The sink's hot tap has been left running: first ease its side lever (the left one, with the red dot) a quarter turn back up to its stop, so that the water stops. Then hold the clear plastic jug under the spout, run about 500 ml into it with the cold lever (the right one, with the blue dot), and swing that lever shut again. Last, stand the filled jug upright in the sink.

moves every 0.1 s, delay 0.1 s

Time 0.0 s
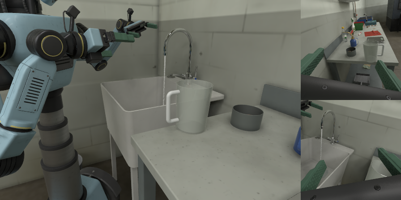C521 R475513406568507573568457440110e405573345 L495502504564511424426535443110e412550565

hold
R500498500 L500497500
R500491500e500491500 L500491500e500491500
R500482500e500482500 L500482500e500482500
R500476500e502477500 L500476500e501477501
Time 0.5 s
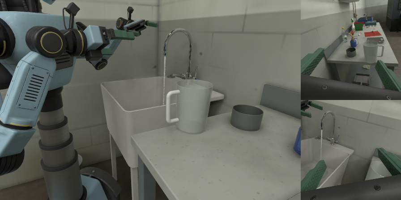C521 R475509406568507573568457440110e406569345 L495498504564511424426535443110e413546565

R500475500e504476499 L500475500e503476502
R500477500e502478499 L500477500e501478501
R500479500e500479500 L500479500e500480500
R500481500e498481501 L500481500e499481499
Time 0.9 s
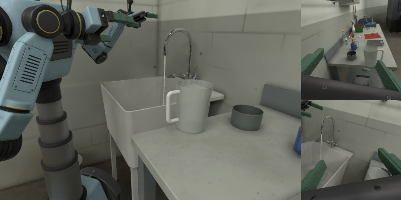C521 R475498406568507573568457440110e407559345 L495488504564511424426535443110e413536566

R500486500e494484502 L500487500e496484497
L500495500
hold
hold
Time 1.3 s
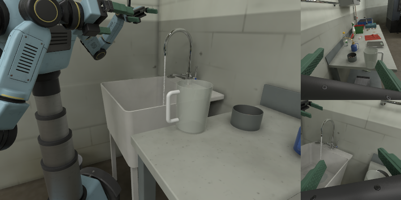C521 R475495406568507573568457440110e405555345 L494484504564511424426535443110e412533565

hold
hold
L510497507503495493460
L522495515507489486460
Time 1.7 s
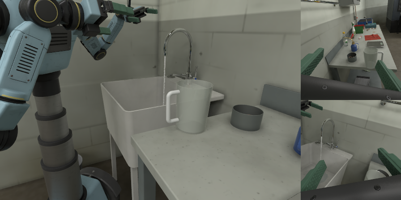C521 R475495406568507573568457440110e405555345 L496484505566509426429538441109e412533565

L532492523512484479460
L536487528516480474460
L535484530519477471466
L531482530521476470500
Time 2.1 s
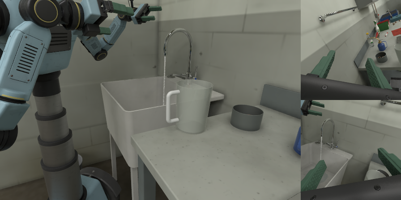C521 R475495406568507573568457440110e405555345 L511479516585496448466571438051e415533565

L524481528523477470500
L518481526525477472500
L511483522527478473500
L506486517528479474500e504513490
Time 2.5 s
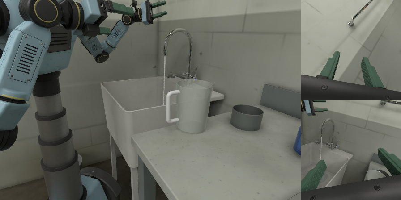C521 R475495406568507573568457440110e405555345 L519471527592472472518592466046e418537562

L500491513529479476500e499513490
L495494509531480477500
L491499505532481479500
L489504502533481480500
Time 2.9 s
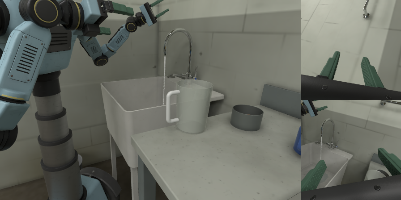C521 R475495406568507573568457440110e405555345 L518469532585451481552583519046e416542558

L486509499534482481500
L483512498535483482500
L481515498535483482500
L479517499535484482500
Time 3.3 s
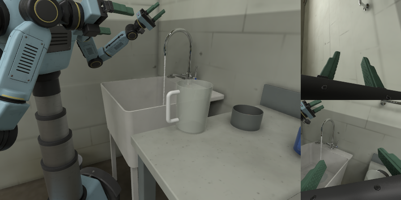C521 R475495406568507573568457440110e405555345 L510474531574439473557537573046e406545556

L478519499535484482500
L478519500535484482500
L478520501536484481500
L479520502535485481500e487508488
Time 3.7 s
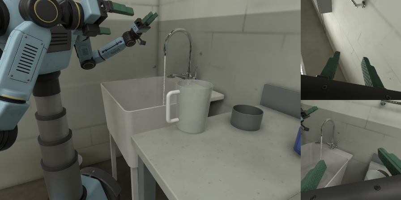C521 R475495406568507573568457440110e405555345 L500483532566438457539479590046e397546552

L480521503535485481500e491510487
L482522504535485481500e494509488
L484524506535486480500e497507490
L487525507535486480500
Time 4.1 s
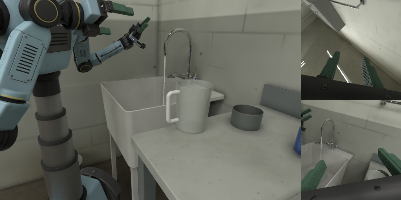C521 R475495406568507573568457440110e405555345 L493491533561445443510434574046e394550547

L490527509535486480500
L493530511535487480500
L498533514536487481500
L502535517537487481500
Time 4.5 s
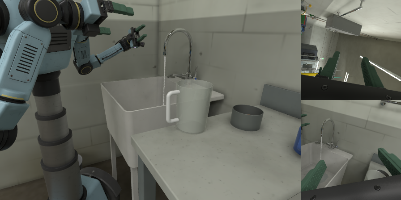C521 R475495406568507573568457440110e405555345 L491506539562464430471407522046e395553544

L506538521537487482500
L511542524537487483500
L515544527537488485500
L519545530536488486500
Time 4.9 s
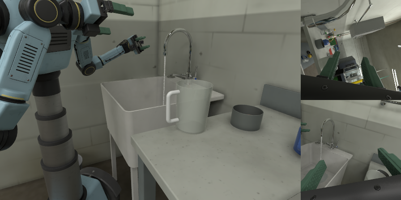C521 R475495406568507573568457440110e405555345 L495522548569484429452417471046e400553545

L522545531534489488500
L524545531533489491500
L526545530531490493500
L527544529529491495500
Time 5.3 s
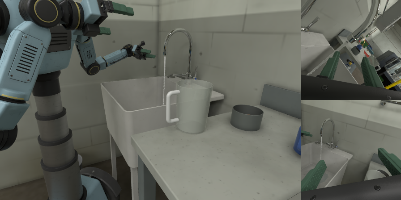C521 R475495406568507573568457440110e405555345 L505541561579506439450450430046e407553547

L528544528528492497500
L529543527527493499500
L529543524526495501500
L527540519524496502500
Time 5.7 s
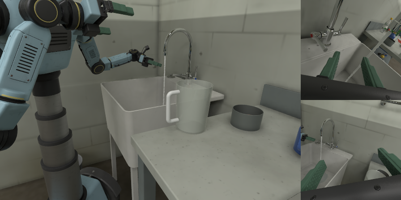C521 R475495406568507573568457440110e405555345 L518560572585526453456483412046e415551549

L522531514519498503500
L516521508512499503500
L508511504506499501500
L502504501
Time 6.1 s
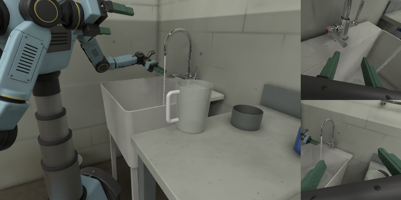C521 R475495406568507573568457440110e405555345 L525570575584537461458500409046e420550551

hold
hold
L508504498
L517510495e516503496
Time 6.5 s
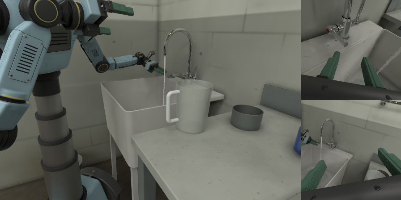C521 R475495406568507573568457440110e405555345 L527572575585537462459500409046e421550550

L522513493e520503494
L523514492e521501494
L524513491501499500500
L524511491501499501500
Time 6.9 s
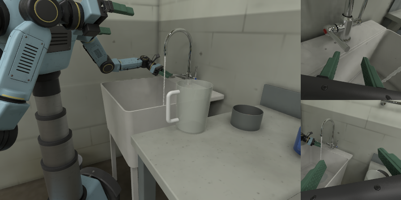C521 R475495407568507573568457440110e405555345 L536577571585537462459500409046e430551548

L518499491501500502500
L510487493501500503500
L506479494502500503500
L508476495502500503500
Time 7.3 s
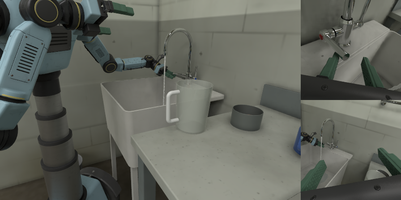C521 R475495407568507573568457440110e405555345 L541574569583541463459500409046e432549549

L511477497502500503500
L513477499502500503500
L515478501502501503500
L517480503502501503500
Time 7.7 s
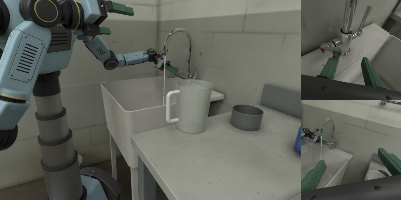C521 R475495407568507573568457440110e405555345 L546566569581547464460500409046e436544553

L517484506502500503500
L517487509502500502500
L515490509501500502500
L513492509501500502500
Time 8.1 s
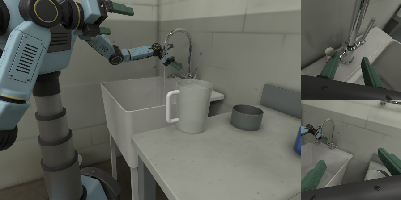C521 R475495406568507573568457440110e405555345 L553561571578551464459499409045e444536556

L510495508
L508496507502499500500
L506497506
L505496505
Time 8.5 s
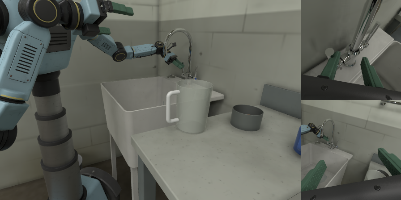C521 R475495406568507573568457440110e405555345 L555560572576554464459498409044e448533556

L499493505e496503500
L492489505
L483484506
L477482507
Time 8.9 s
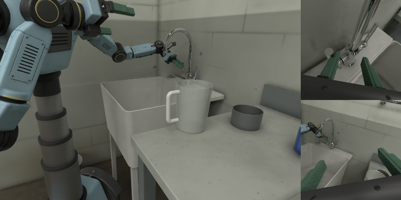C521 R475495406568507573568457440110e405555345 L552556573577553465459499409046e444534557

L479489502
L486494500
L493496500
hold
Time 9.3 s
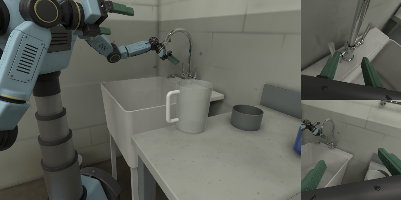C521 R475495406568507573568457440110e405555345 L545553574578553466460500409046e437536559

hold
hold
hold
hold
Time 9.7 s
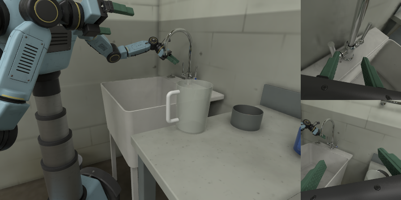C521 R475495406568507573568457440110e405555345 L545553574578553466459500409046e437536559

L498506497500497502500
L496513493500492504500
L494520489500488505500
L492525487500485506500
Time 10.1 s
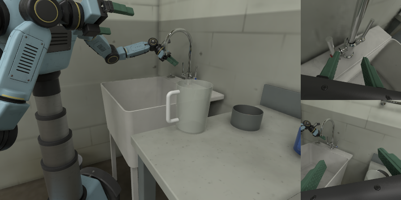C521 R475495406568507573568457440110e405555345 L544557572578557474469498405046e433539558

L491528486501483507500e482518490
L491528485501482507500
L491528485500481507500
L490528485500481508500
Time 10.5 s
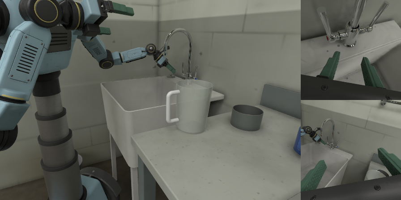C521 R475495406568507573568457440110e405555345 L540569565576565494495497400046e426546553

L490527486500482507500
L491525486501482507500
L492523486501481506500
L495520487502481505500e508520473
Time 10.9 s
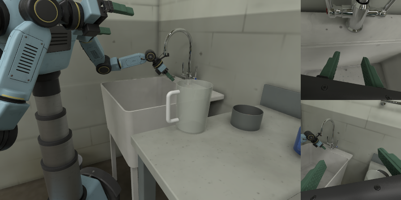C521 R475495406568507573568457440110e405555345 L536580559567573513522498402046e426554545

L499514488502482504500e510510484
L503509488502484502500e511480523
L505505488503485501500e519448553
L505505490504484501500e533436551
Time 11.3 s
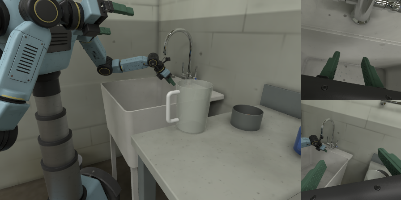C521 R475495407568507573568457440110e405555345 L537585553559575531544502410046e431547552

L508500492504483500500e543445530
L512495494505483498500e546460509
L516489494506483497500e546471496
L520484496507483496500e544478488
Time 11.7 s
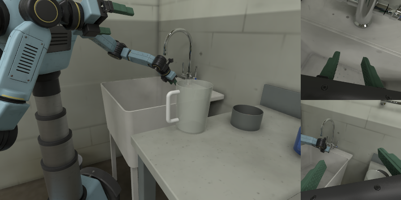C521 R475495407569507573568457440110e405555345 L542583549550571550565508425046e451529558

L522481495508485495500e542483482
L526476495509486494500e541484477
L529472494509486493500e542485471
L532469494510485493500e540485466
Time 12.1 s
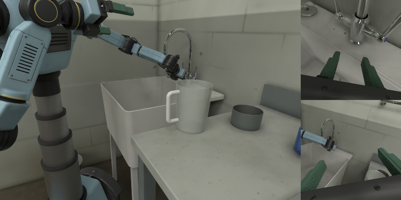C521 R475495407569507572568457440110e405555345 L553574547542559569581510442046e468522548

L532468494511486493500e540485461
L532469497511486493500e535486457
L531471501510487493500e532488453
L525480510507491495500e523488463
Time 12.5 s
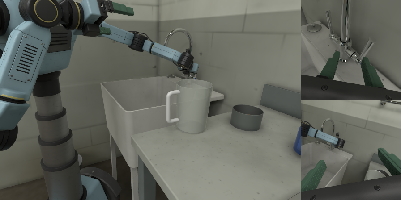C521 R475495406569507572568457440110e405555345 L567560546531544585592509462046e484516529

L518490520504495497500e514489476
L511498524e508493488
L508502521e504496494
L504503512500501500500e502499498
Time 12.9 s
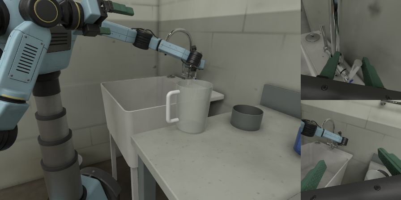C521 R475495407569507573568457440110e405555345 L573558554528539588594507467046e488512522

hold
hold
hold
L500501500
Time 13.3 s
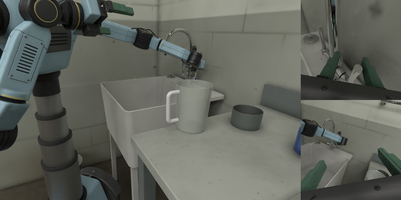C521 R475495406568507573568457440110e405555345 L573558555528539588594507467046e488512522

hold
L500501500
hold
hold
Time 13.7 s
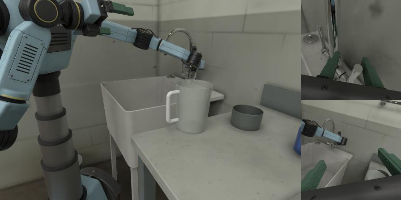C521 R475495406568507573568457440110e405555345 L573558555528539588594507467046e488512522

hold
L504506495500501500500
L507510491
L505508492500501500500e504501485
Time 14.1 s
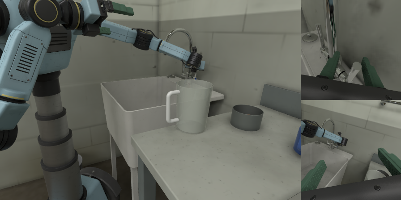C521 R475495407568507573568457440110e405555345 L575560553529539587594507466046e489514517

L502502497
L500499500
hold
L500500499500500500466
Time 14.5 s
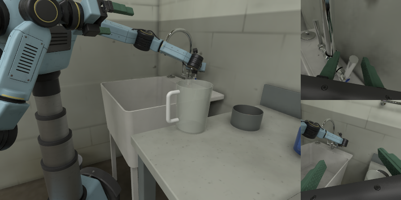C521 R475495407568507573568457440110e405555345 L575561553529539587594507466046e489513516

L500500500
hold
hold
hold
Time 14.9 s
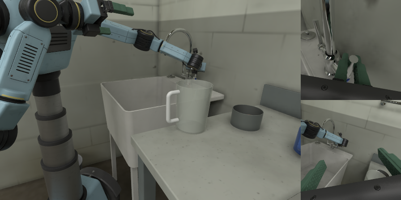C521 R475495406568507573568457440110e405555345 L575561553529539587594507466013e489513516

hold
hold
hold
hold
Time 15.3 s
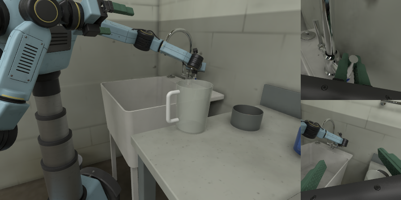C521 R475495406568507573568457440110e405555345 L575561553529539587594507466013e489513516

L498500499499500496500
L496500497498500493500
L493501496497500491500e495492521
L492501495497500489500e495490520
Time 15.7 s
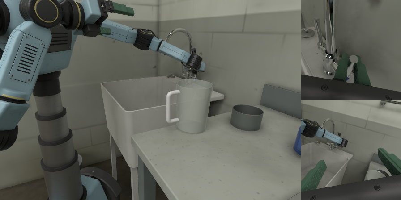C521 R475495407568507573568457440110e405555345 L573561552533539586594496465013e488512522

L492502495497500489500e494490518
L492502496497501489500e497492516
L492503496497501489500e495491515
L492504496496501490500e495494514
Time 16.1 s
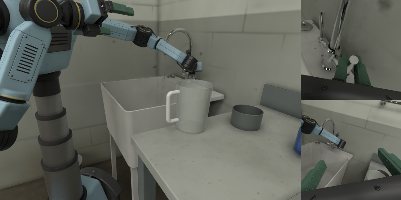C521 R475495406568507573568457440110e405555345 L571562550540536584592482464014e486508528

L492504496496502490500
L492505497497502489500
L493505497497503489500
L493505498497503490500
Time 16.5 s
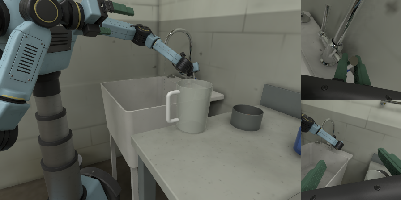C521 R475495406568507573568457440110e405555345 L568563548547534581587468463014e484507534

L494506498497504490500
L494506498498504489497
L494507498498504489500e495499507
L494507498498504490500e499494503
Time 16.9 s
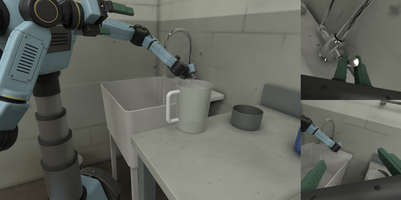C521 R475495406568507573568457440110e405555345 L566565546556528578579455459014e482508537

L496507499497505491500e501491502
L496506500498505492500e502491500
hold
hold
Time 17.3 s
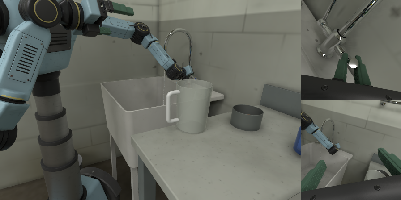C521 R475495406568507573568457440110e405555345 L565567545562524574572447456014e483505536

hold
hold
hold
hold
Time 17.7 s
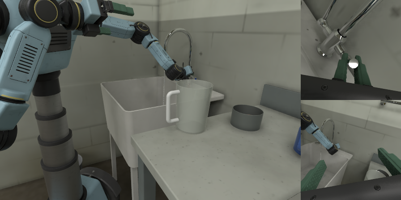C521 R475495406568507573568457440110e405555345 L565567545562524574573447456014e483505536

L499502502499500499536
hold
L500500501499501499500
hold
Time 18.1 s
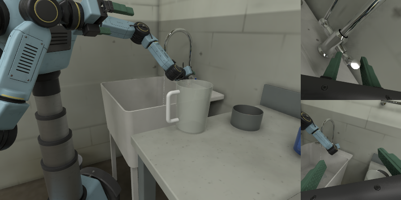C521 R475495407568507573568457440110e405555345 L565567546562524574572446457050e483505537

hold
hold
L497497496
L491490489
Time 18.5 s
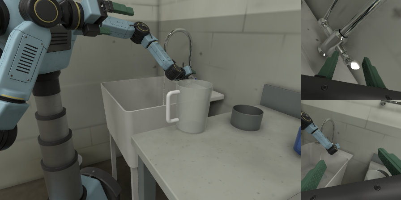C521 R475495407568507573568457440110e405555345 L564567546563524574572446457050e482505537

L487483481499501501500
L484478473499502502500
L485475466498505505500e498481507
L489474461496509509500
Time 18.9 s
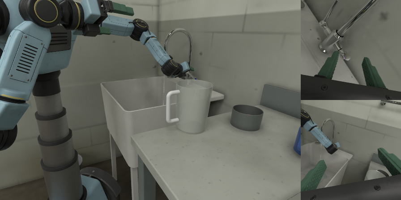C521 R475495407568507573568457440110e405555345 L558558535565528571572448454050e481498541

L492473458495511512500
L493473457495512513500
L494474456495513513500
Re501500500 L494474455494513513500e500481500
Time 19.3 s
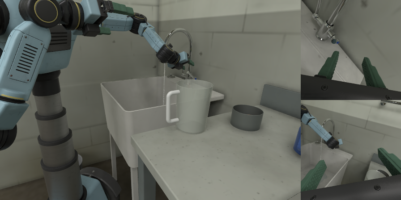C521 R475495406568507573568457440110e405555345 L554546516570544556571457444050e479490544

L494475454495513513500e501481498
R500500500 L494478454496514512500e504484493
L493481453497515511500e505486491
L493483452498516510500e507488488
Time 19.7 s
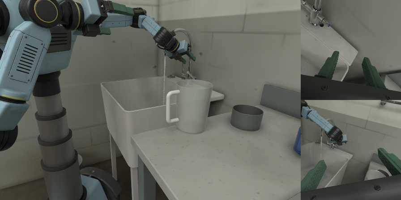C521 R475495407568507573568457440110e405555345 L550536496571559538565466432050e481483541

L493487452500517509500e508489486
L493490452501518508500e509489483
L493493452501518507500e509491482
L493495453502518506500e509493482
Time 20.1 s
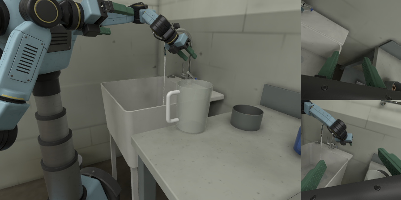C521 R475495407568507573568457440110e405555345 L547531476571568520549474417050e484479535

L493497454503518505500e509493481
L493499454503518504500e509495480
L494502455503518503500e509496478
L494504456504518503500
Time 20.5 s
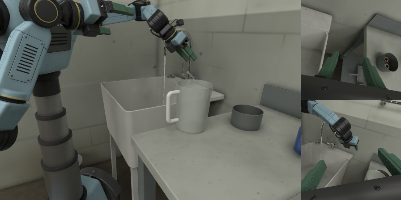C521 R475495406568507573568457440110e405555345 L543531456570571505526481405050e488476526

L493504456504519502500
L493505456504519502500
L493505457504518502500
L493505457504518502500e506497475
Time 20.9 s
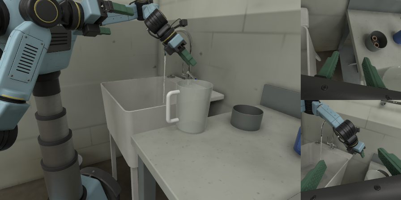C521 R475495407568507573568457440110e405555345 L540533437567573491499488401050e492476515

L492505458504518502500
L492504459504518502500
L493504465504515502500
L496503474503511501500
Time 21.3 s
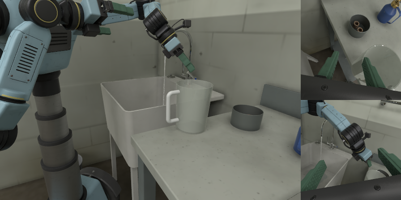C521 R475495407568507573568457440110e405555345 L536534420562576479475494403050e493476505

L497502484501507501500
hold
hold
hold
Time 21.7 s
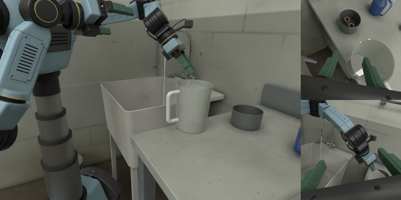C521 R475495407568507573568457440110e405555345 L535535416560577476469495405050e494476502

hold
hold
hold
L500499500
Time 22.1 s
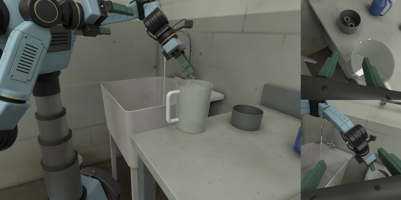C521 R475495407568507573568457440110e405555345 L535535416560577476469495405050e494476503

hold
hold
hold
L503507498
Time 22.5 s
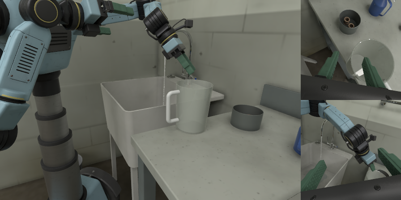C521 R475495407568507573568457440110e405555345 L535535416560577476469495405050e494476503

L505515496
L507521494e502509490
L508521493
L508522493
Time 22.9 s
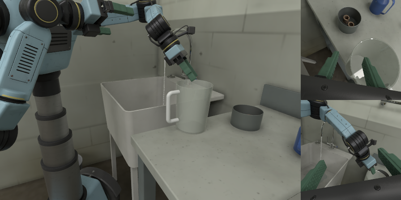C521 R475495407568507573568457440110e405555345 L538542414560577476469495405050e494480499

L508521494
L507519494
L506515495
L503509497
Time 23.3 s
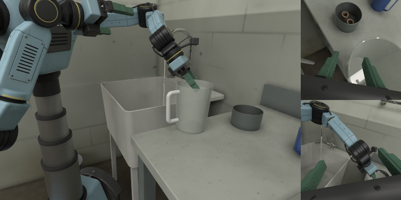C521 R475495406568507573568457440110e405555345 L541550411559577476469494405050e495486495

hold
hold
hold
L500500501500500499460
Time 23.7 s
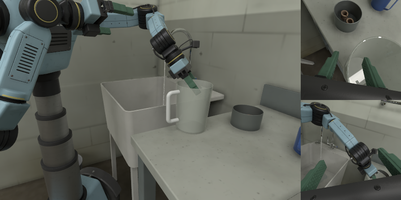C521 R475495407568507573568457440110e405555345 L541551411560577476469494405050e495486495

L500500501500500500460
L500500500500500500460
L500499500500500500468
hold
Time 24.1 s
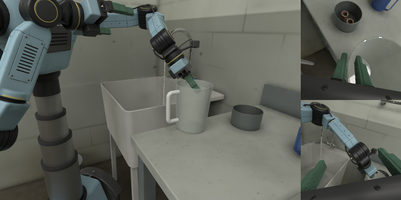C521 R475495407568507573568457440110e405555345 L541551411560576476469494405010e495486495

L500501500
L500495500
L500485500
L500476507500497499500e499485506
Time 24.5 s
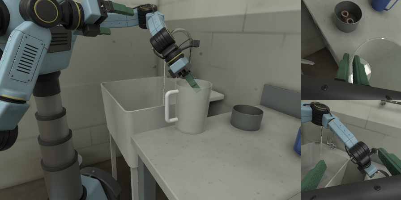C521 R475495406568507573568457440110e405555345 L541548411560577476469495405009e495485495

L497475521500492500500e498483514
L495481536500487500500e497485523
L494492547499484500500e496491529
L493497552499481500500
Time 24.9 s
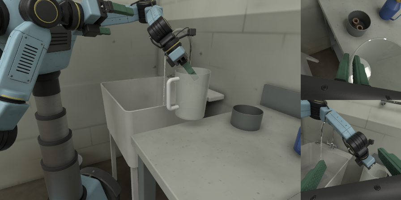C521 R475495406568507573568457440110e405555345 L540541425563576486485495401009e494479504

L491500554500480500500
L491499554500480500500
L491500554500480500500
L492500554500480500500e491497529
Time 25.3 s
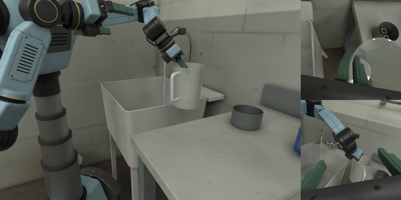C521 R475495406568507573568457440110e405555345 L536541448564576505514494401009e491479517

L491500554500480500500
L491500554500480500500
L490500554500480500500
L490501553501481500500
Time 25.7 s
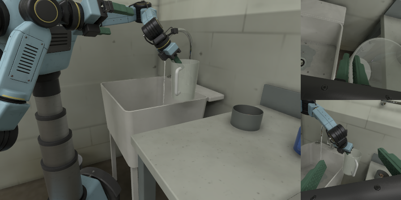C521 R475495407568507573568457440110e405555345 L533541471560576523542494409009e487479530

L490502551501481500500e487502525
L491504550500480500500e486503525
L491505549500480500500e486504523
L491507548500480500500e486506521
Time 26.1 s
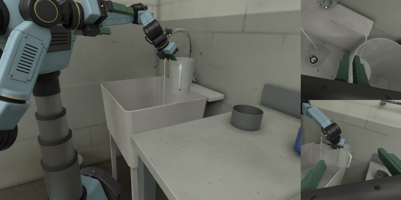C521 R475495407568507573568457440110e405555345 L530543493551576540566495425009e481481541

L491508546500481500500e486506519
L491512543500481500500
L492515541500481500500
L494521536500480500500
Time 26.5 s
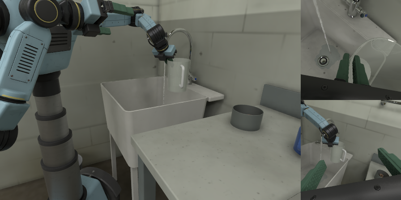C521 R475495407568507573568457440110e405555345 L527548512537577552585495447009e475484548

L495529530500480500500
L496535524501482499500
L495540520501484499500
L491537521500486499500
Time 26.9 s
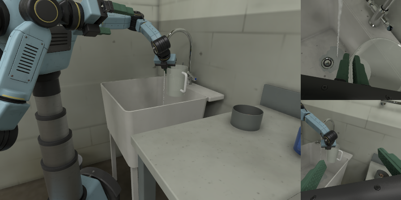C521 R475495407568507573568457440110e405555345 L525563523522576561596495472009e476490548

L485529524499489500500
L481518526499493500500e487502515
L479509527500496500500
L479503525
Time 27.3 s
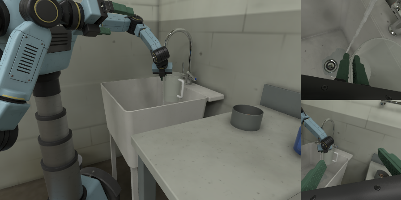C521 R475495407568507573568457440110e405556345 L518572534514577563599495484009e472493553

L478500525e473505523
L480499523e473506521
L482499520e477503517
L488499513
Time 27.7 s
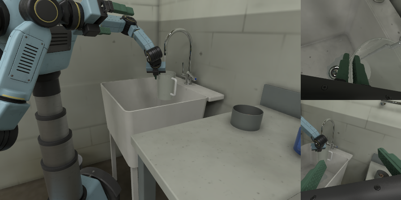C521 R475495407568507573568457440110e405555345 L510572544514577563599495484009e461494562

hold
hold
hold
L500500500500500499500
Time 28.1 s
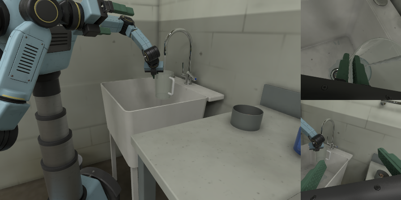C521 R475495407568507573568457440110e405555345 L509572545514577563599495484009e459494563

hold
hold
hold
hold
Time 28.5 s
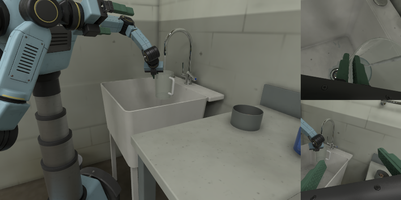C521 R475495407568507573568457440110e405555345 L509572546514576563599495484009e459494563

hold
hold
hold
hold
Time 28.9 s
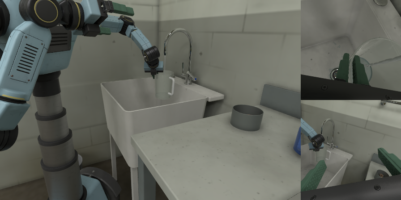C521 R475495407568507573568457440110e405555345 L509572546514576563599495484009e459494563

hold
hold
hold
hold
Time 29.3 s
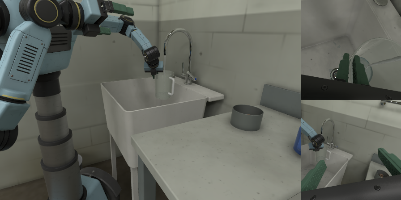C521 R475495407568507573568457440110e405555345 L509572546514576563599495484009e459494563

hold
hold
hold
hold
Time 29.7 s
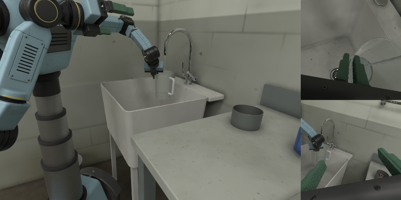C521 R475495407568507573568457440110e405555345 L509572546514576563599495484009e459494563

hold
L500499500
hold
hold
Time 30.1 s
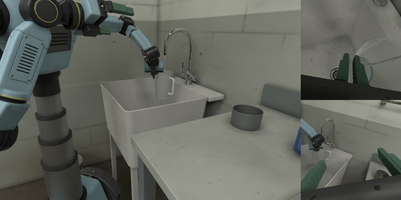C521 R475495407568507573568457440110e405555345 L509572546514576563599495484009e459494563

hold
hold
hold
hold
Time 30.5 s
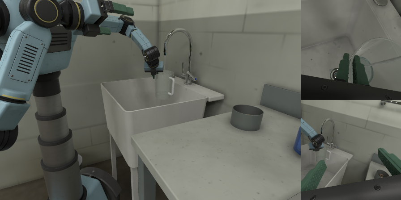C521 R475495407568507573568457440110e405555345 L509572546514576563599495484009e459494563

hold
hold
hold
hold
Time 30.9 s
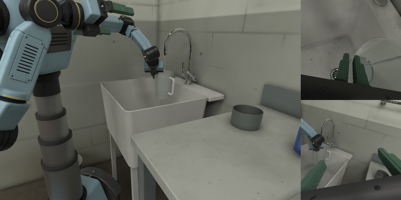C521 R475495407568507573568457440110e405555345 L509572546514576563599495484009e459494563

hold
hold
hold
hold
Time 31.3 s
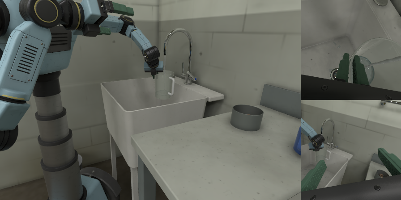C521 R475495407568507573568457440110e405555345 L509572546514576563599495484009e459494563

hold
hold
hold
hold
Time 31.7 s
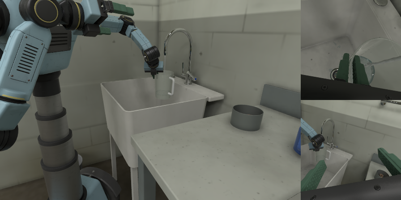C521 R475495407568507573568457440110e405555345 L509572546514576563599495484010e459494563

hold
hold
hold
hold
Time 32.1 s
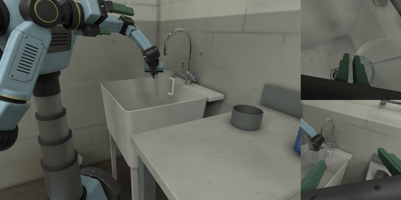C521 R475495407568507573568457440110e405555345 L509572546514576563599495484010e459494563

hold
hold
hold
hold
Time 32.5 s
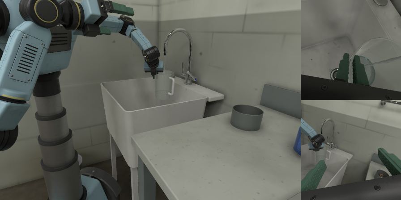C521 R475495407568507573568457440110e405555345 L509572546514576563599495484010e459494563

hold
hold
hold
hold
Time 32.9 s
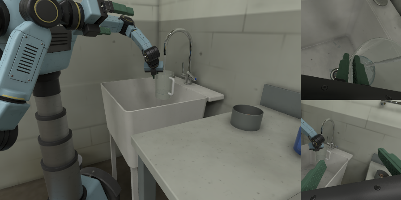C521 R475495407568507573568457440110e405555345 L509572546514576563599495484010e459494563

hold
hold
hold
hold
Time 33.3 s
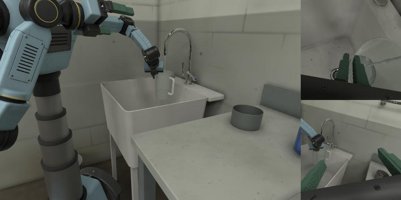C521 R475495407568507573568457440110e405555345 L509572546514576563599495484010e459494563

hold
hold
hold
hold
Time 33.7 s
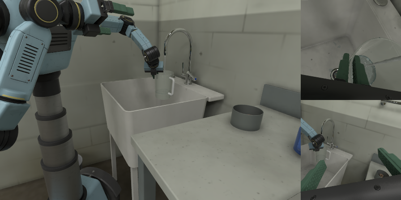C521 R475495407568507573568457440110e405555345 L509572546514576563599495484010e459494563

hold
hold
hold
hold
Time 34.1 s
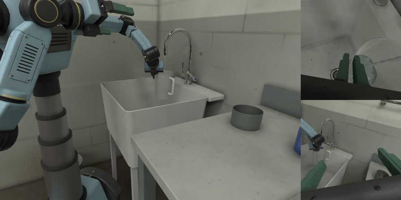C521 R475495407568507573568457440110e405555345 L509572546514576563599495484010e459494563

hold
hold
hold
hold
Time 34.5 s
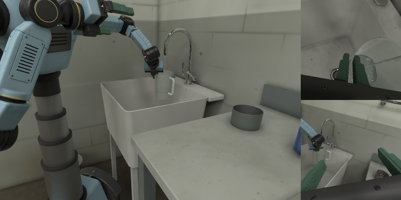C521 R475495407568507573568457440110e405555345 L509572546514577563599495484010e459494563

hold
hold
hold
hold
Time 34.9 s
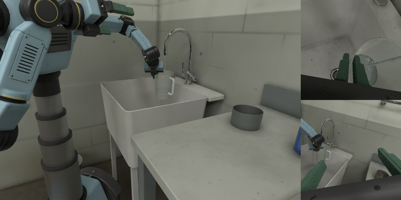C521 R475495407568507573568457440110e405555345 L509572546514577563599495484010e459494563

hold
hold
hold
hold
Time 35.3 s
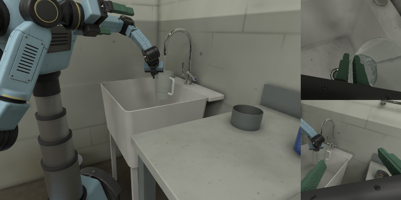C521 R475495407568507573568457440110e405555345 L509572546514577563599495484010e459494563

hold
hold
hold
hold
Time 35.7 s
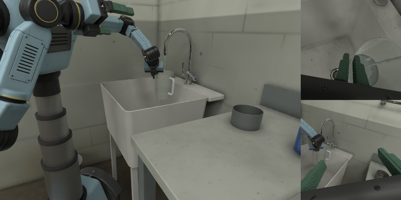C521 R475495407568507573568457440110e405555345 L509572546514577563599495484010e459494563

hold
hold
hold
hold
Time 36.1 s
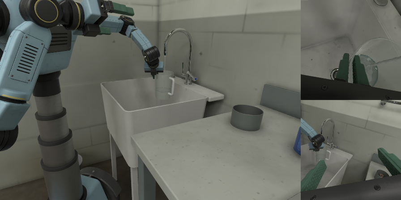C521 R475495407568507573568457440110e405555345 L509572546514577563599495484010e459494563

hold
hold
hold
hold
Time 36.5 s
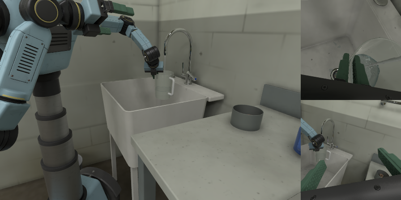C521 R475495407568507573568457440110e405555345 L509572546514577563599495484010e459494563

hold
hold
hold
hold
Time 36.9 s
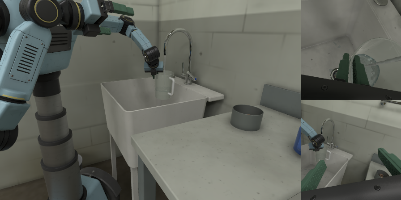C521 R475495407568507573568457440110e405555345 L509572546514577563599495484010e459494563

hold
hold
hold
hold
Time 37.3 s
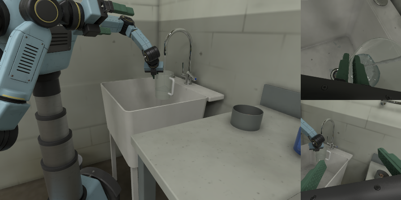C521 R475495407568507573568457440110e405555345 L509572546514577563599495484010e459494563

hold
hold
hold
hold
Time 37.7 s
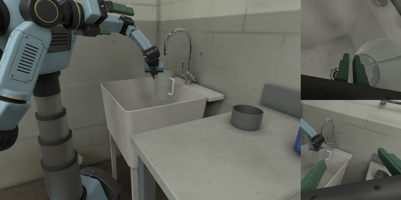C521 R475495407568507573568457440110e405555345 L509572546514577563599495484010e459494563

hold
hold
hold
hold
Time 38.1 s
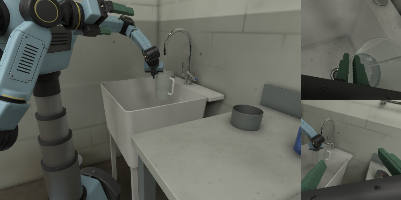C521 R475495407568507573568457440110e405555345 L509572546514577563599495484010e459494563

hold
hold
hold
hold
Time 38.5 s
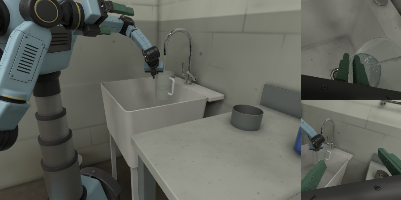C521 R475495407568507573568457440110e405555345 L509572546514577563599495484010e459494563

hold
L506498493
L512498486
L518498479
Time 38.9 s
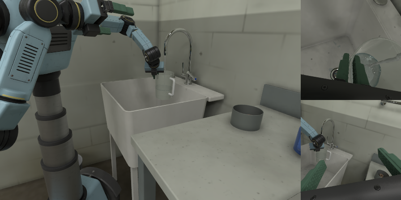C521 R475495407568507573568457440110e405555345 L511572543513576563599495484010e463494561

L519499477
L520497475
L521495474500501498500
L521489473500504498500
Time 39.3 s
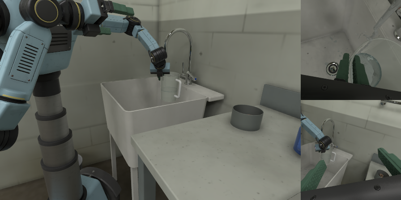C521 R475495407568507573568457440110e405555345 L519572533514576563599495484010e472495552

L519482474500506498500
L515472475499510498500e508488492
L510464478499513498500
L506460479500516499500
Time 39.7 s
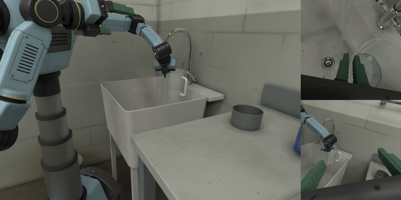C521 R475495407568507573568457440110e405555345 L525561522523577560595494470010e476491549

L503461479500517499500
L504467473500518499500
L506474467500518499500
L507482461500518499500
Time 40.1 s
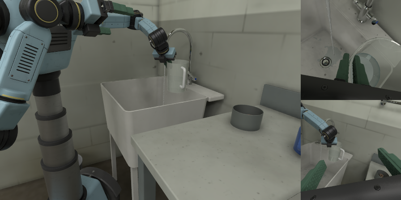C521 R475495407568507573568457440110e405555345 L527546509540576551582495443010e476486549

L508485458499518499500e512490484
L509488456499519499500
L509490454499519499500
L509493451499518499500
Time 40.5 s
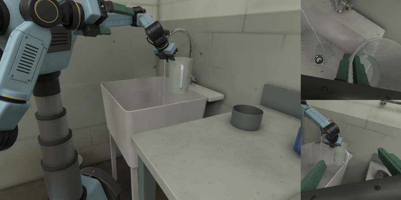C521 R475495407568507573568457440110e405555345 L530542490552576538563495423010e481483541

L509495450500518499500
L510495449500519499500e515495472
L510496449499519499500e513494473
L509497449499519499500e512496472
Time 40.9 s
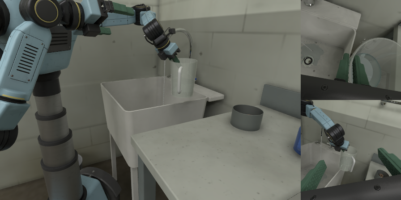C521 R475495407568507573568457440110e405555345 L534541470560576525543496410010e488481529

L509498448499519499500e511498472
L509498447499518500500e510499472
L509498446498518500500e509501471
L509498447498519500500e507499473
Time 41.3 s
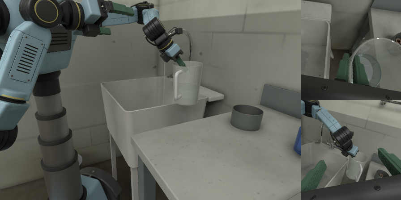C521 R475495406569507573568457440110e405555345 L537541448564576508517496401010e492481516

L509498447499519499500
L508498447499519499500
L508499448499519500500
L508499451499518500500
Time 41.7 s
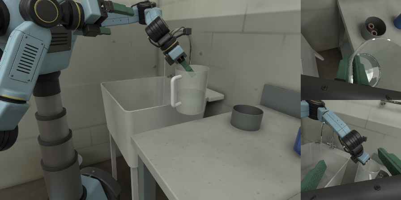C521 R475495406569507573568457440110e405555345 L540541425564576489488496401010e494482503

L506500455499516500500
L504506465499512500500e501504480
L503512476498508500500
L502515489499504500500
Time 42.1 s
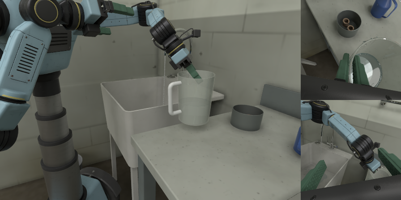C521 R475495406568507573568457440110e405555345 L542544409561576478470496405010e495484493

L500515497
L499513501
L499510501
L500504501
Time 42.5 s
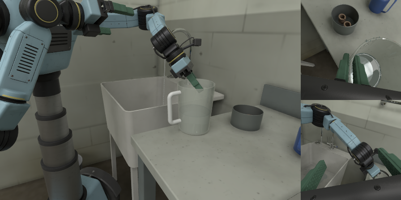C521 R475495406568507573568457440110e405555345 L542550408561576477469496405010e495488492

L499501501499500501500
L499501500
hold
L500502500500501501536
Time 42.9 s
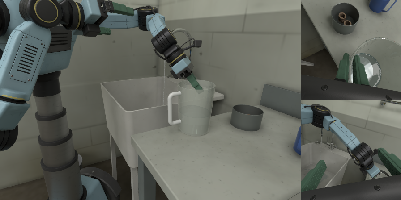C521 R475495407568507573568457440110e405555345 L542550408560576477469495405010e495488492

hold
hold
hold
hold
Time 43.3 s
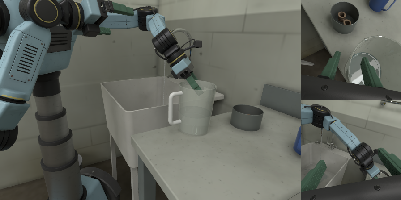C521 R475495407568507573568457440110e405555345 L542551408560577476468495405046e495488493

hold
L499498500
L496489501
L492479503
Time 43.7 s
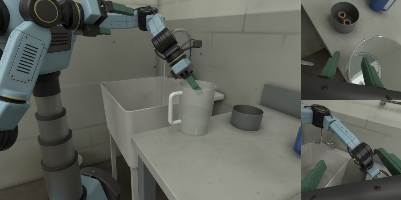C521 R475495406568507573568457440110e405555345 L542549408560577476468495405046e495487493

L489471506500499500500
L488468509499498500500e498479512
L491470519498494499500
L496474531498489499500
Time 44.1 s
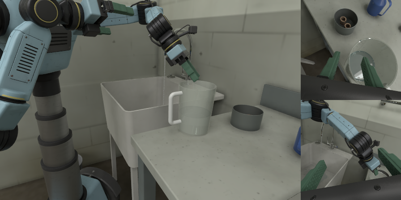C521 R475495406568507573568457440110e405555345 L537536413561576477472494404046e494480499

L501483540497485499500
L506491545496482499500
L508496548496481498500e495499527
L508496548496481498500e494498526
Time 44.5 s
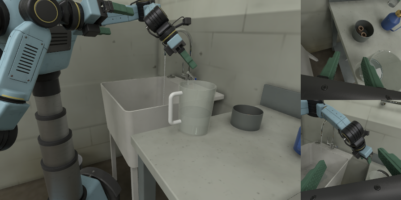C521 R475495406568507573568457440110e405555345 L540531434567573491500488401046e493478512

L506496547496481499500e493499526
L506497547496481499500e492500527
L507498548496481498500
L507498548497481497500
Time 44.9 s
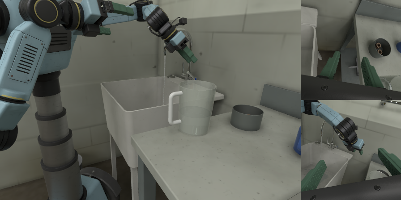C521 R475495406568507573568457440110e405555345 L543530455569572505527481406046e489478523

L507500549497481497500
L507501549497482496500
L507504550498482495500e489504523
L507506551499481494500e490504519
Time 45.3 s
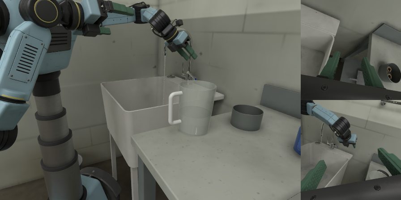C521 R475495407568507573568457440110e405555345 L546531473570569519547475415046e485480534

L507508550499482493500e490507518
L507511550500482493500e490509518
L508514550501483492500e492511514
L508517550502483490500e493513512
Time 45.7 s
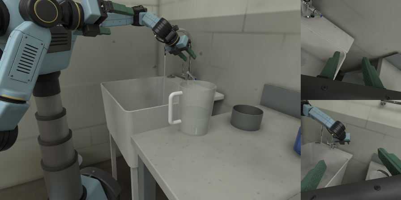C521 R475495407568507573568457440110e405555345 L551536498569560540567468433046e481484541

L507520548503484489500e494513510
L507522548505485488500e496514507
L507524546506487487500e500515502
L507526544506487487500
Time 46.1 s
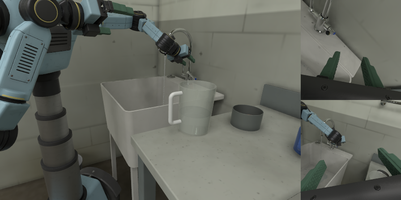C521 R475495407568507573568457440110e405555345 L555546518568545558573459446046e479490544

L507526544506487488500
L507526544506487488500
L508525540506489489500
L510524536504492492500
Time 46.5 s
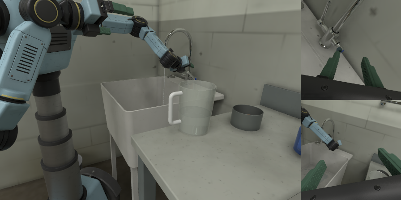C521 R475495407568507573568457440110e405555345 L559557536562529573575450456046e481499541

L512521529502495495500
L513519522
L512515516
L510512513500500500500
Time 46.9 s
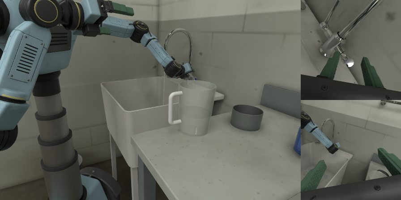C521 R475495407568507573568457440110e405555345 L564564545561526575574448458046e482504538

L506507507
hold
hold
hold
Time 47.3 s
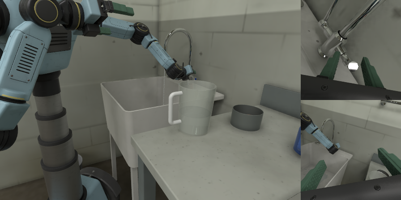C521 R475495406568507573568457440110e405555345 L565566546561526575574448458046e482506537

L500500500500500500466
hold
hold
hold
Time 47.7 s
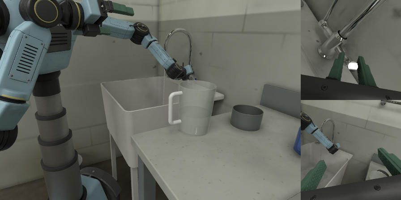C521 R475495406568507573568457440110e405555345 L565566546561526575574448458013e482506537

hold
hold
hold
hold
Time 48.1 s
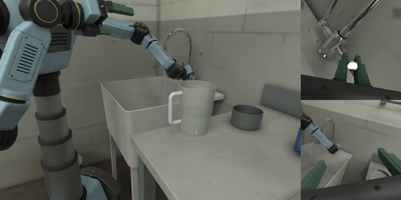C521 R475495406568507573568457440110e405555345 L565566546560526575575448458013e482506537

L500500501500500500500
L501498502501499503500
L503496503501497507500
L504494504501496509500e506492493
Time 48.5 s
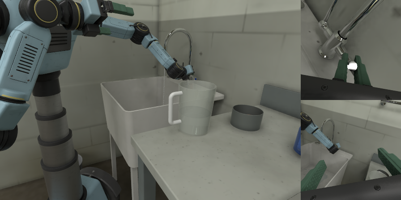C521 R475495406568507573568457440110e405555345 L565566547558528577578452459014e483505537

L505494505502495510500e507493490
L506494505502495511500
L506495504502495511500
L507495504502496511500
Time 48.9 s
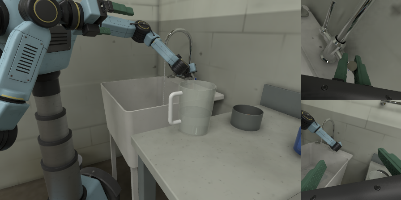C521 R475495407568507573568457440110e405555345 L567563548549534581586465463014e485503533

L508495504503497512500
L508496504503497512500
L508497504503497512500
L509498503503498512500
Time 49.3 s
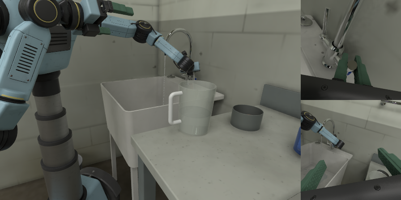C521 R475495407568507573568457440110e405555345 L570562550539537584592481465014e488503528

L509498503503499512500
L509499503503499511500
L509499502503500511500
L509500502504501512500
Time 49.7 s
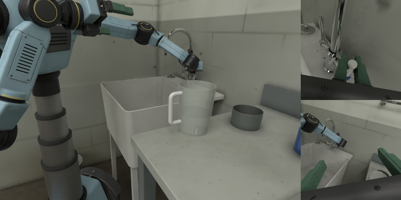C521 R475495407569507573568457440110e405555345 L573561552532539586594497466014e490506521

L510501502504501512500
L510501501503501511500
L508502500502501509500
hold
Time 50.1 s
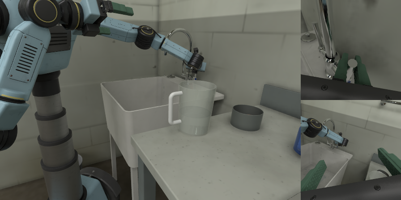C521 R475495407569507573568457440110e405555345 L575561554527540588593513466014e491512510

L504501497501501502500
L504501497501501502497
hold
hold
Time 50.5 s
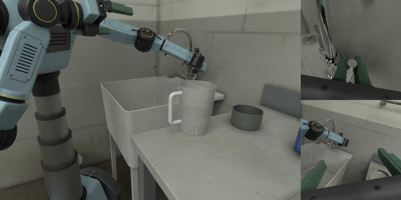C521 R475495407568507573568457440110e405555345 L575561554526539588593514466014e491513507

hold
hold
L504501497500501501535
hold
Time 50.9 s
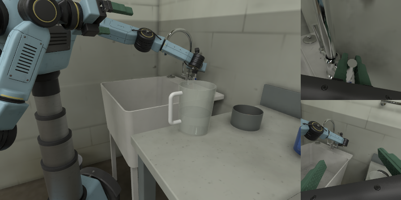C521 R475495407568507573568457440110e405555345 L576561554527539588593514466016e491513507

hold
hold
L499499500500500500500
hold
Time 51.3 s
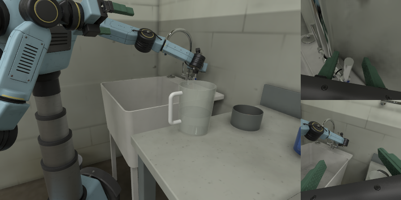C521 R475495407568507573568457440110e405555345 L576561554527540588592515465049e491514506

L500498496
L497490489
L494482481499501500500
L491478473498502501500
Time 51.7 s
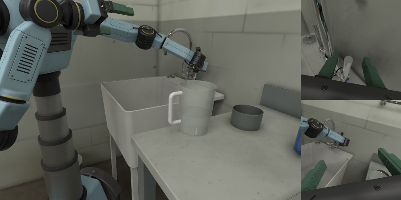C521 R475495407568507573568457440110e405555345 L575557549528540587592515464049e492506513

L488477465495504502500
L484477460492506504500
L481479456489508505500
L480481454487510506500
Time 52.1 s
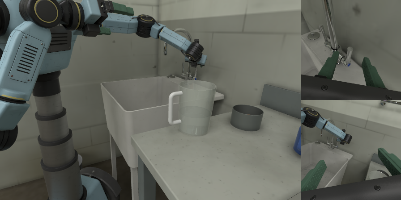C521 R475495407568507573568457440110e405555345 L568547532533550580588515454049e490493525

L479482453486511507500
L479481453486511507500e493480514
L479482452487511507500e495482508
L480483450488512506500e497487504
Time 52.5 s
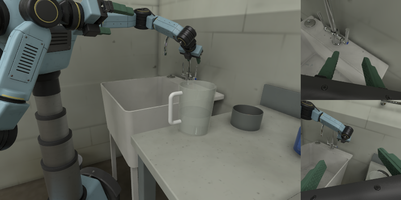C521 R475495407568507573568457440110e405555345 L557538510540569560575512435049e487485532

L482485449489513506500e499490500
L483487448489514505500e500490498
L484489446490515504500
L486491446492516503500
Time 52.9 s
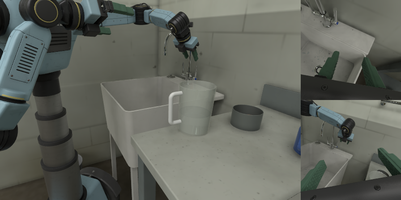C521 R475495407568507573568457440110e405555345 L550533491546578543561507421049e486481531

L488494447494517503500
L489496447494517502500
L490497448495517500500
L491498448496518499500e506495483
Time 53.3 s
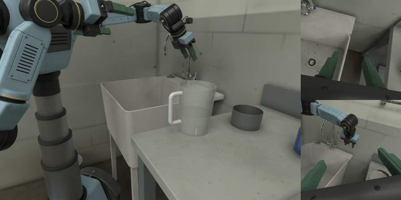C521 R475495407568507573568457440110e405555345 L545531468552582524540502408049e489480525

L492500448497519499500
L494501449498518498500
L494503450498518498500
L494504450498519498500
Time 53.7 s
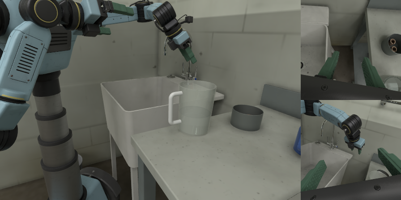C521 R475495407568507573568457440110e405555345 L541531446558581506513498401049e492479516

L494504450498519497500
L495502450498518497500e505501476
L494503451498518497500e504500476
L494503453499517497500
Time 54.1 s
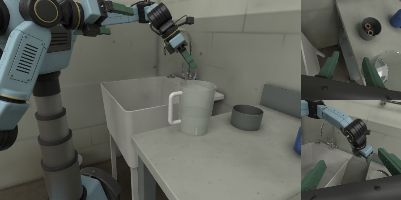C521 R475495406568507573568457440110e405555345 L538532424561578488486496401049e494480506

L494503461499514498500
L496501471499511498500
L498500483499507499500
L499500492
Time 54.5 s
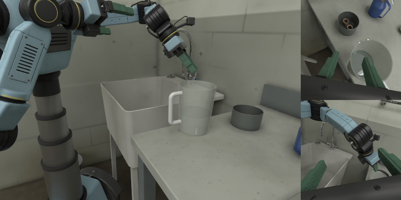C521 R475495407568507573568457440110e405555345 L535533411560577477469495405049e495482499

hold
hold
hold
L503508500
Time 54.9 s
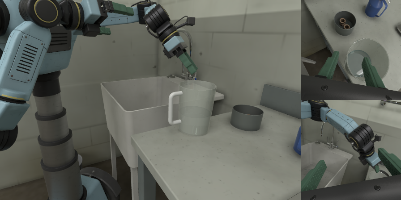C521 R475495407568507573568457440110e405555345 L535533411560577476469495405049e495482498

L506517498
L509522497
L509523496
L509524496
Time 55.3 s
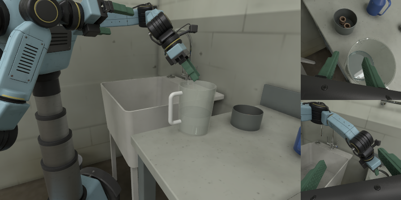C521 R475495407568507573568457440110e405555345 L539543409560577477469495405049e495487496

L509524496
L509521497
L507517497e500506493
L504509498
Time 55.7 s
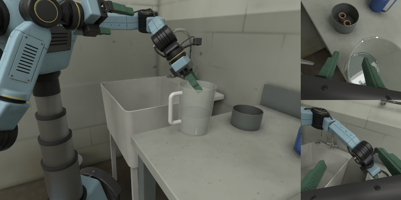C521 R475495407568507573568457440110e405555345 L543550408560577477469495405049e495492493

hold
hold
hold
L500500500500500500460
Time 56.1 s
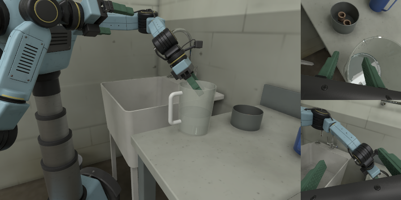C521 R475495407568507573568457440110e405555345 L543551408560577476469495405049e495492493

L500500500500500500460
L500500500500500500460
hold
hold
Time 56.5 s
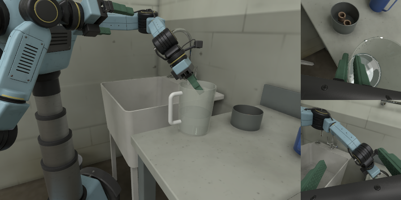C521 R475495407568507573568457440110e405555345 L543551408560577476469494405010e495492493

hold
L500499501
L500491500
L500481502
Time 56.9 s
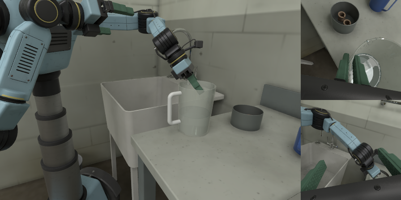C521 R475495406568507573568457440110e405555345 L543550408559577477469495405010e495491493

L499473510499497499500
L497472524498492499500
L496481540499486500500
L495490551499483500500
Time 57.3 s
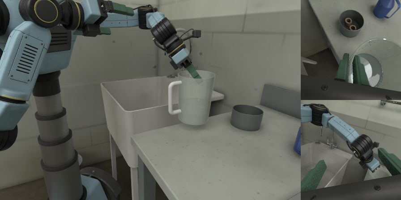C521 R475495406568507573568457440110e405555345 L542541418562577484480496402010e495486500

L494497557499481500500e495494537
L494497559499480499500e494496535
L494497558499480499500e492497536
L493497558499480500500e491500534
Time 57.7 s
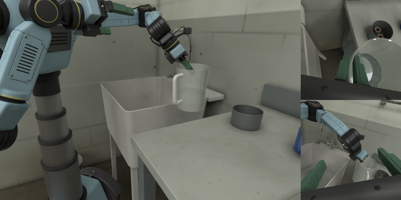C521 R475495407568507573568457440110e405555345 L540540442565576502507496400010e493485515

L493498559499480500500e489500535
L493497558499480499500e488499533
L493498558499481499500e486501533
L493497557499481500500e484502534
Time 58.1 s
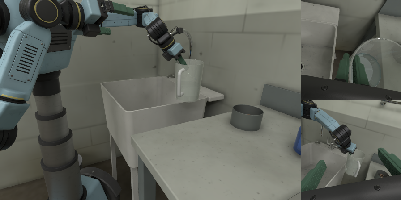C521 R475495407568507573568457440110e405555345 L538540467562576520535496407010e488485529

L492497558499480500500e483500531
L492497557499480499500
L491498557499481499500
L491499556499481499500
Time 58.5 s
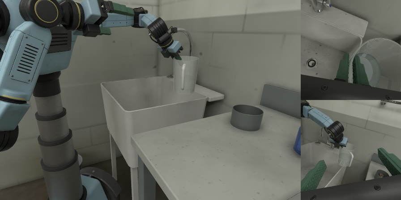C521 R475495406568507573568457440110e405555345 L536540492553576536561496421009e480486542

L490505555499481499500
L490511552500482499500
L489521546500484499500e483506518
L489531538500487499500
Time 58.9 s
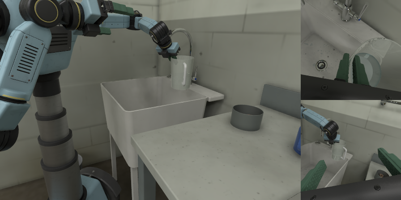C521 R475495407568507573568457440110e405555345 L532548517541576550581495442009e472489552

L489539528499491499500
L489544518499494500500
L491546509
L492547503500499499500
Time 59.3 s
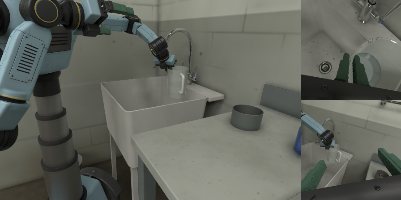C521 R475495407568507573568457440110e405555345 L528568525536577553585496448009e470495554

L492548499
L492548499e509515489
L493547499e510514487
L493547499
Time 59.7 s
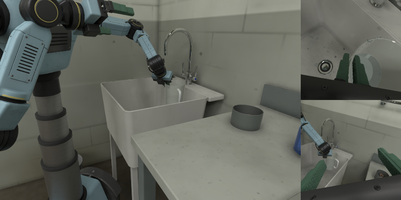C521 R475495407568507573568457440110e405555345 L525587524536576554586496449009e475502549

L492547499
L492548500
L492548500500501499500
L492547500e505526481
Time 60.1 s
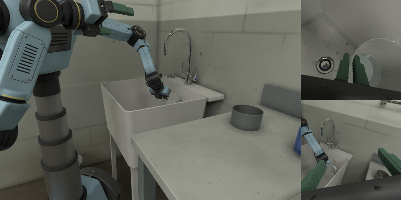C521 R475495407568507573568457440110e405555345 L522609524536576554586496449009e477513542

L493545499e503525481
L494542499e501526481
L494536499e499523484
L496527500e498519487
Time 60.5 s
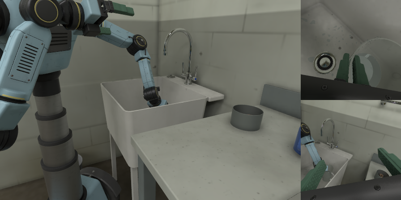C521 R475495407568507573568457440110e405555345 L519628524536576554586496448009e478524533

L498518500e498513491
L499513500
L499510499
L500508499
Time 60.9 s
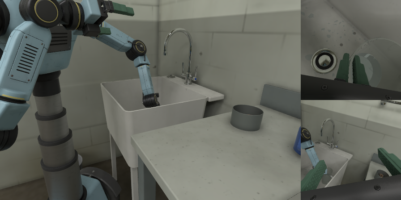C521 R475495406568507573568457440110e405555345 L519634524537577553586494448009e477529530

L499507500
hold
hold
hold
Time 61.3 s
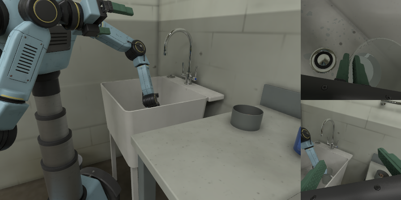C521 R475495406568507573568457440110e405555345 L519634524537577552586494449009e477529530

L500504500502500500531
L500500501
L499490500
L497478496
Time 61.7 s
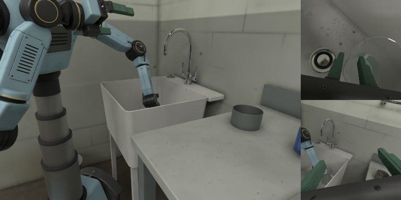C521 R475495407568507573568457440110e405555345 L519633524537577552585494448040e477528531

L496470494
L495467493
L496464493e502476514
L496460493e501474515
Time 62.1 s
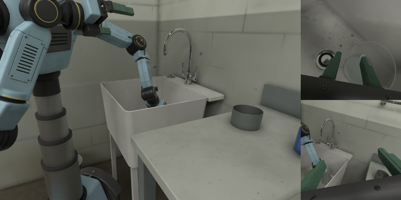C521 R475495407568507573568457440110e405555345 L517619522537576553585494448040e478519537

L496455495e498474518
L497451496e495474520
L498448496e493474520
L498447496e491475519
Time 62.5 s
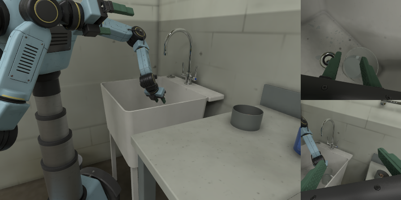C521 R475495407568507573568457440110e405555345 L516598520537576553585494448040e476508545

L498448497500499501500e490476518
L498453498e491481514
L499463498e493487510
L499475499e495490507
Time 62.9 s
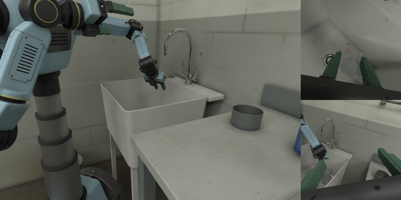C521 R475495407568507573568457440110e405555345 L515578519537577553585495448040e472500552

L500487500
hold
hold
hold
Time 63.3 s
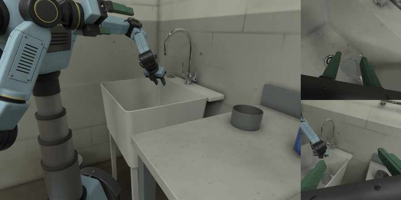C521 R475495407568507573568457440110e405555345 L515575519537577553585495448040e472498552

hold
hold
hold
hold
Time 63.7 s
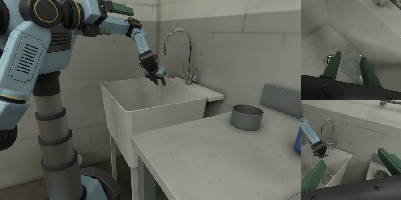C521 R475495407568507573568457440110e405555345 L515575519537576553586495448040e472498552

hold
hold
hold
hold
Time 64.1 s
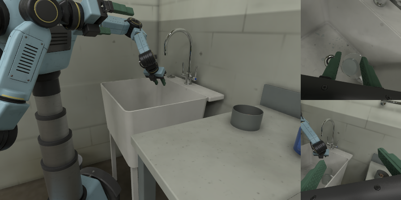C521 R475495407568507573568457440110e405555345 L515575519537576553585495448040e472498552

hold
hold
hold
hold
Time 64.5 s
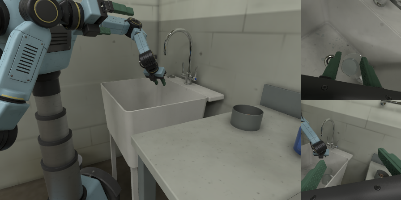C521 R475495407568507573568457440110e405555345 L515575519537576553585495448040e472498552

done
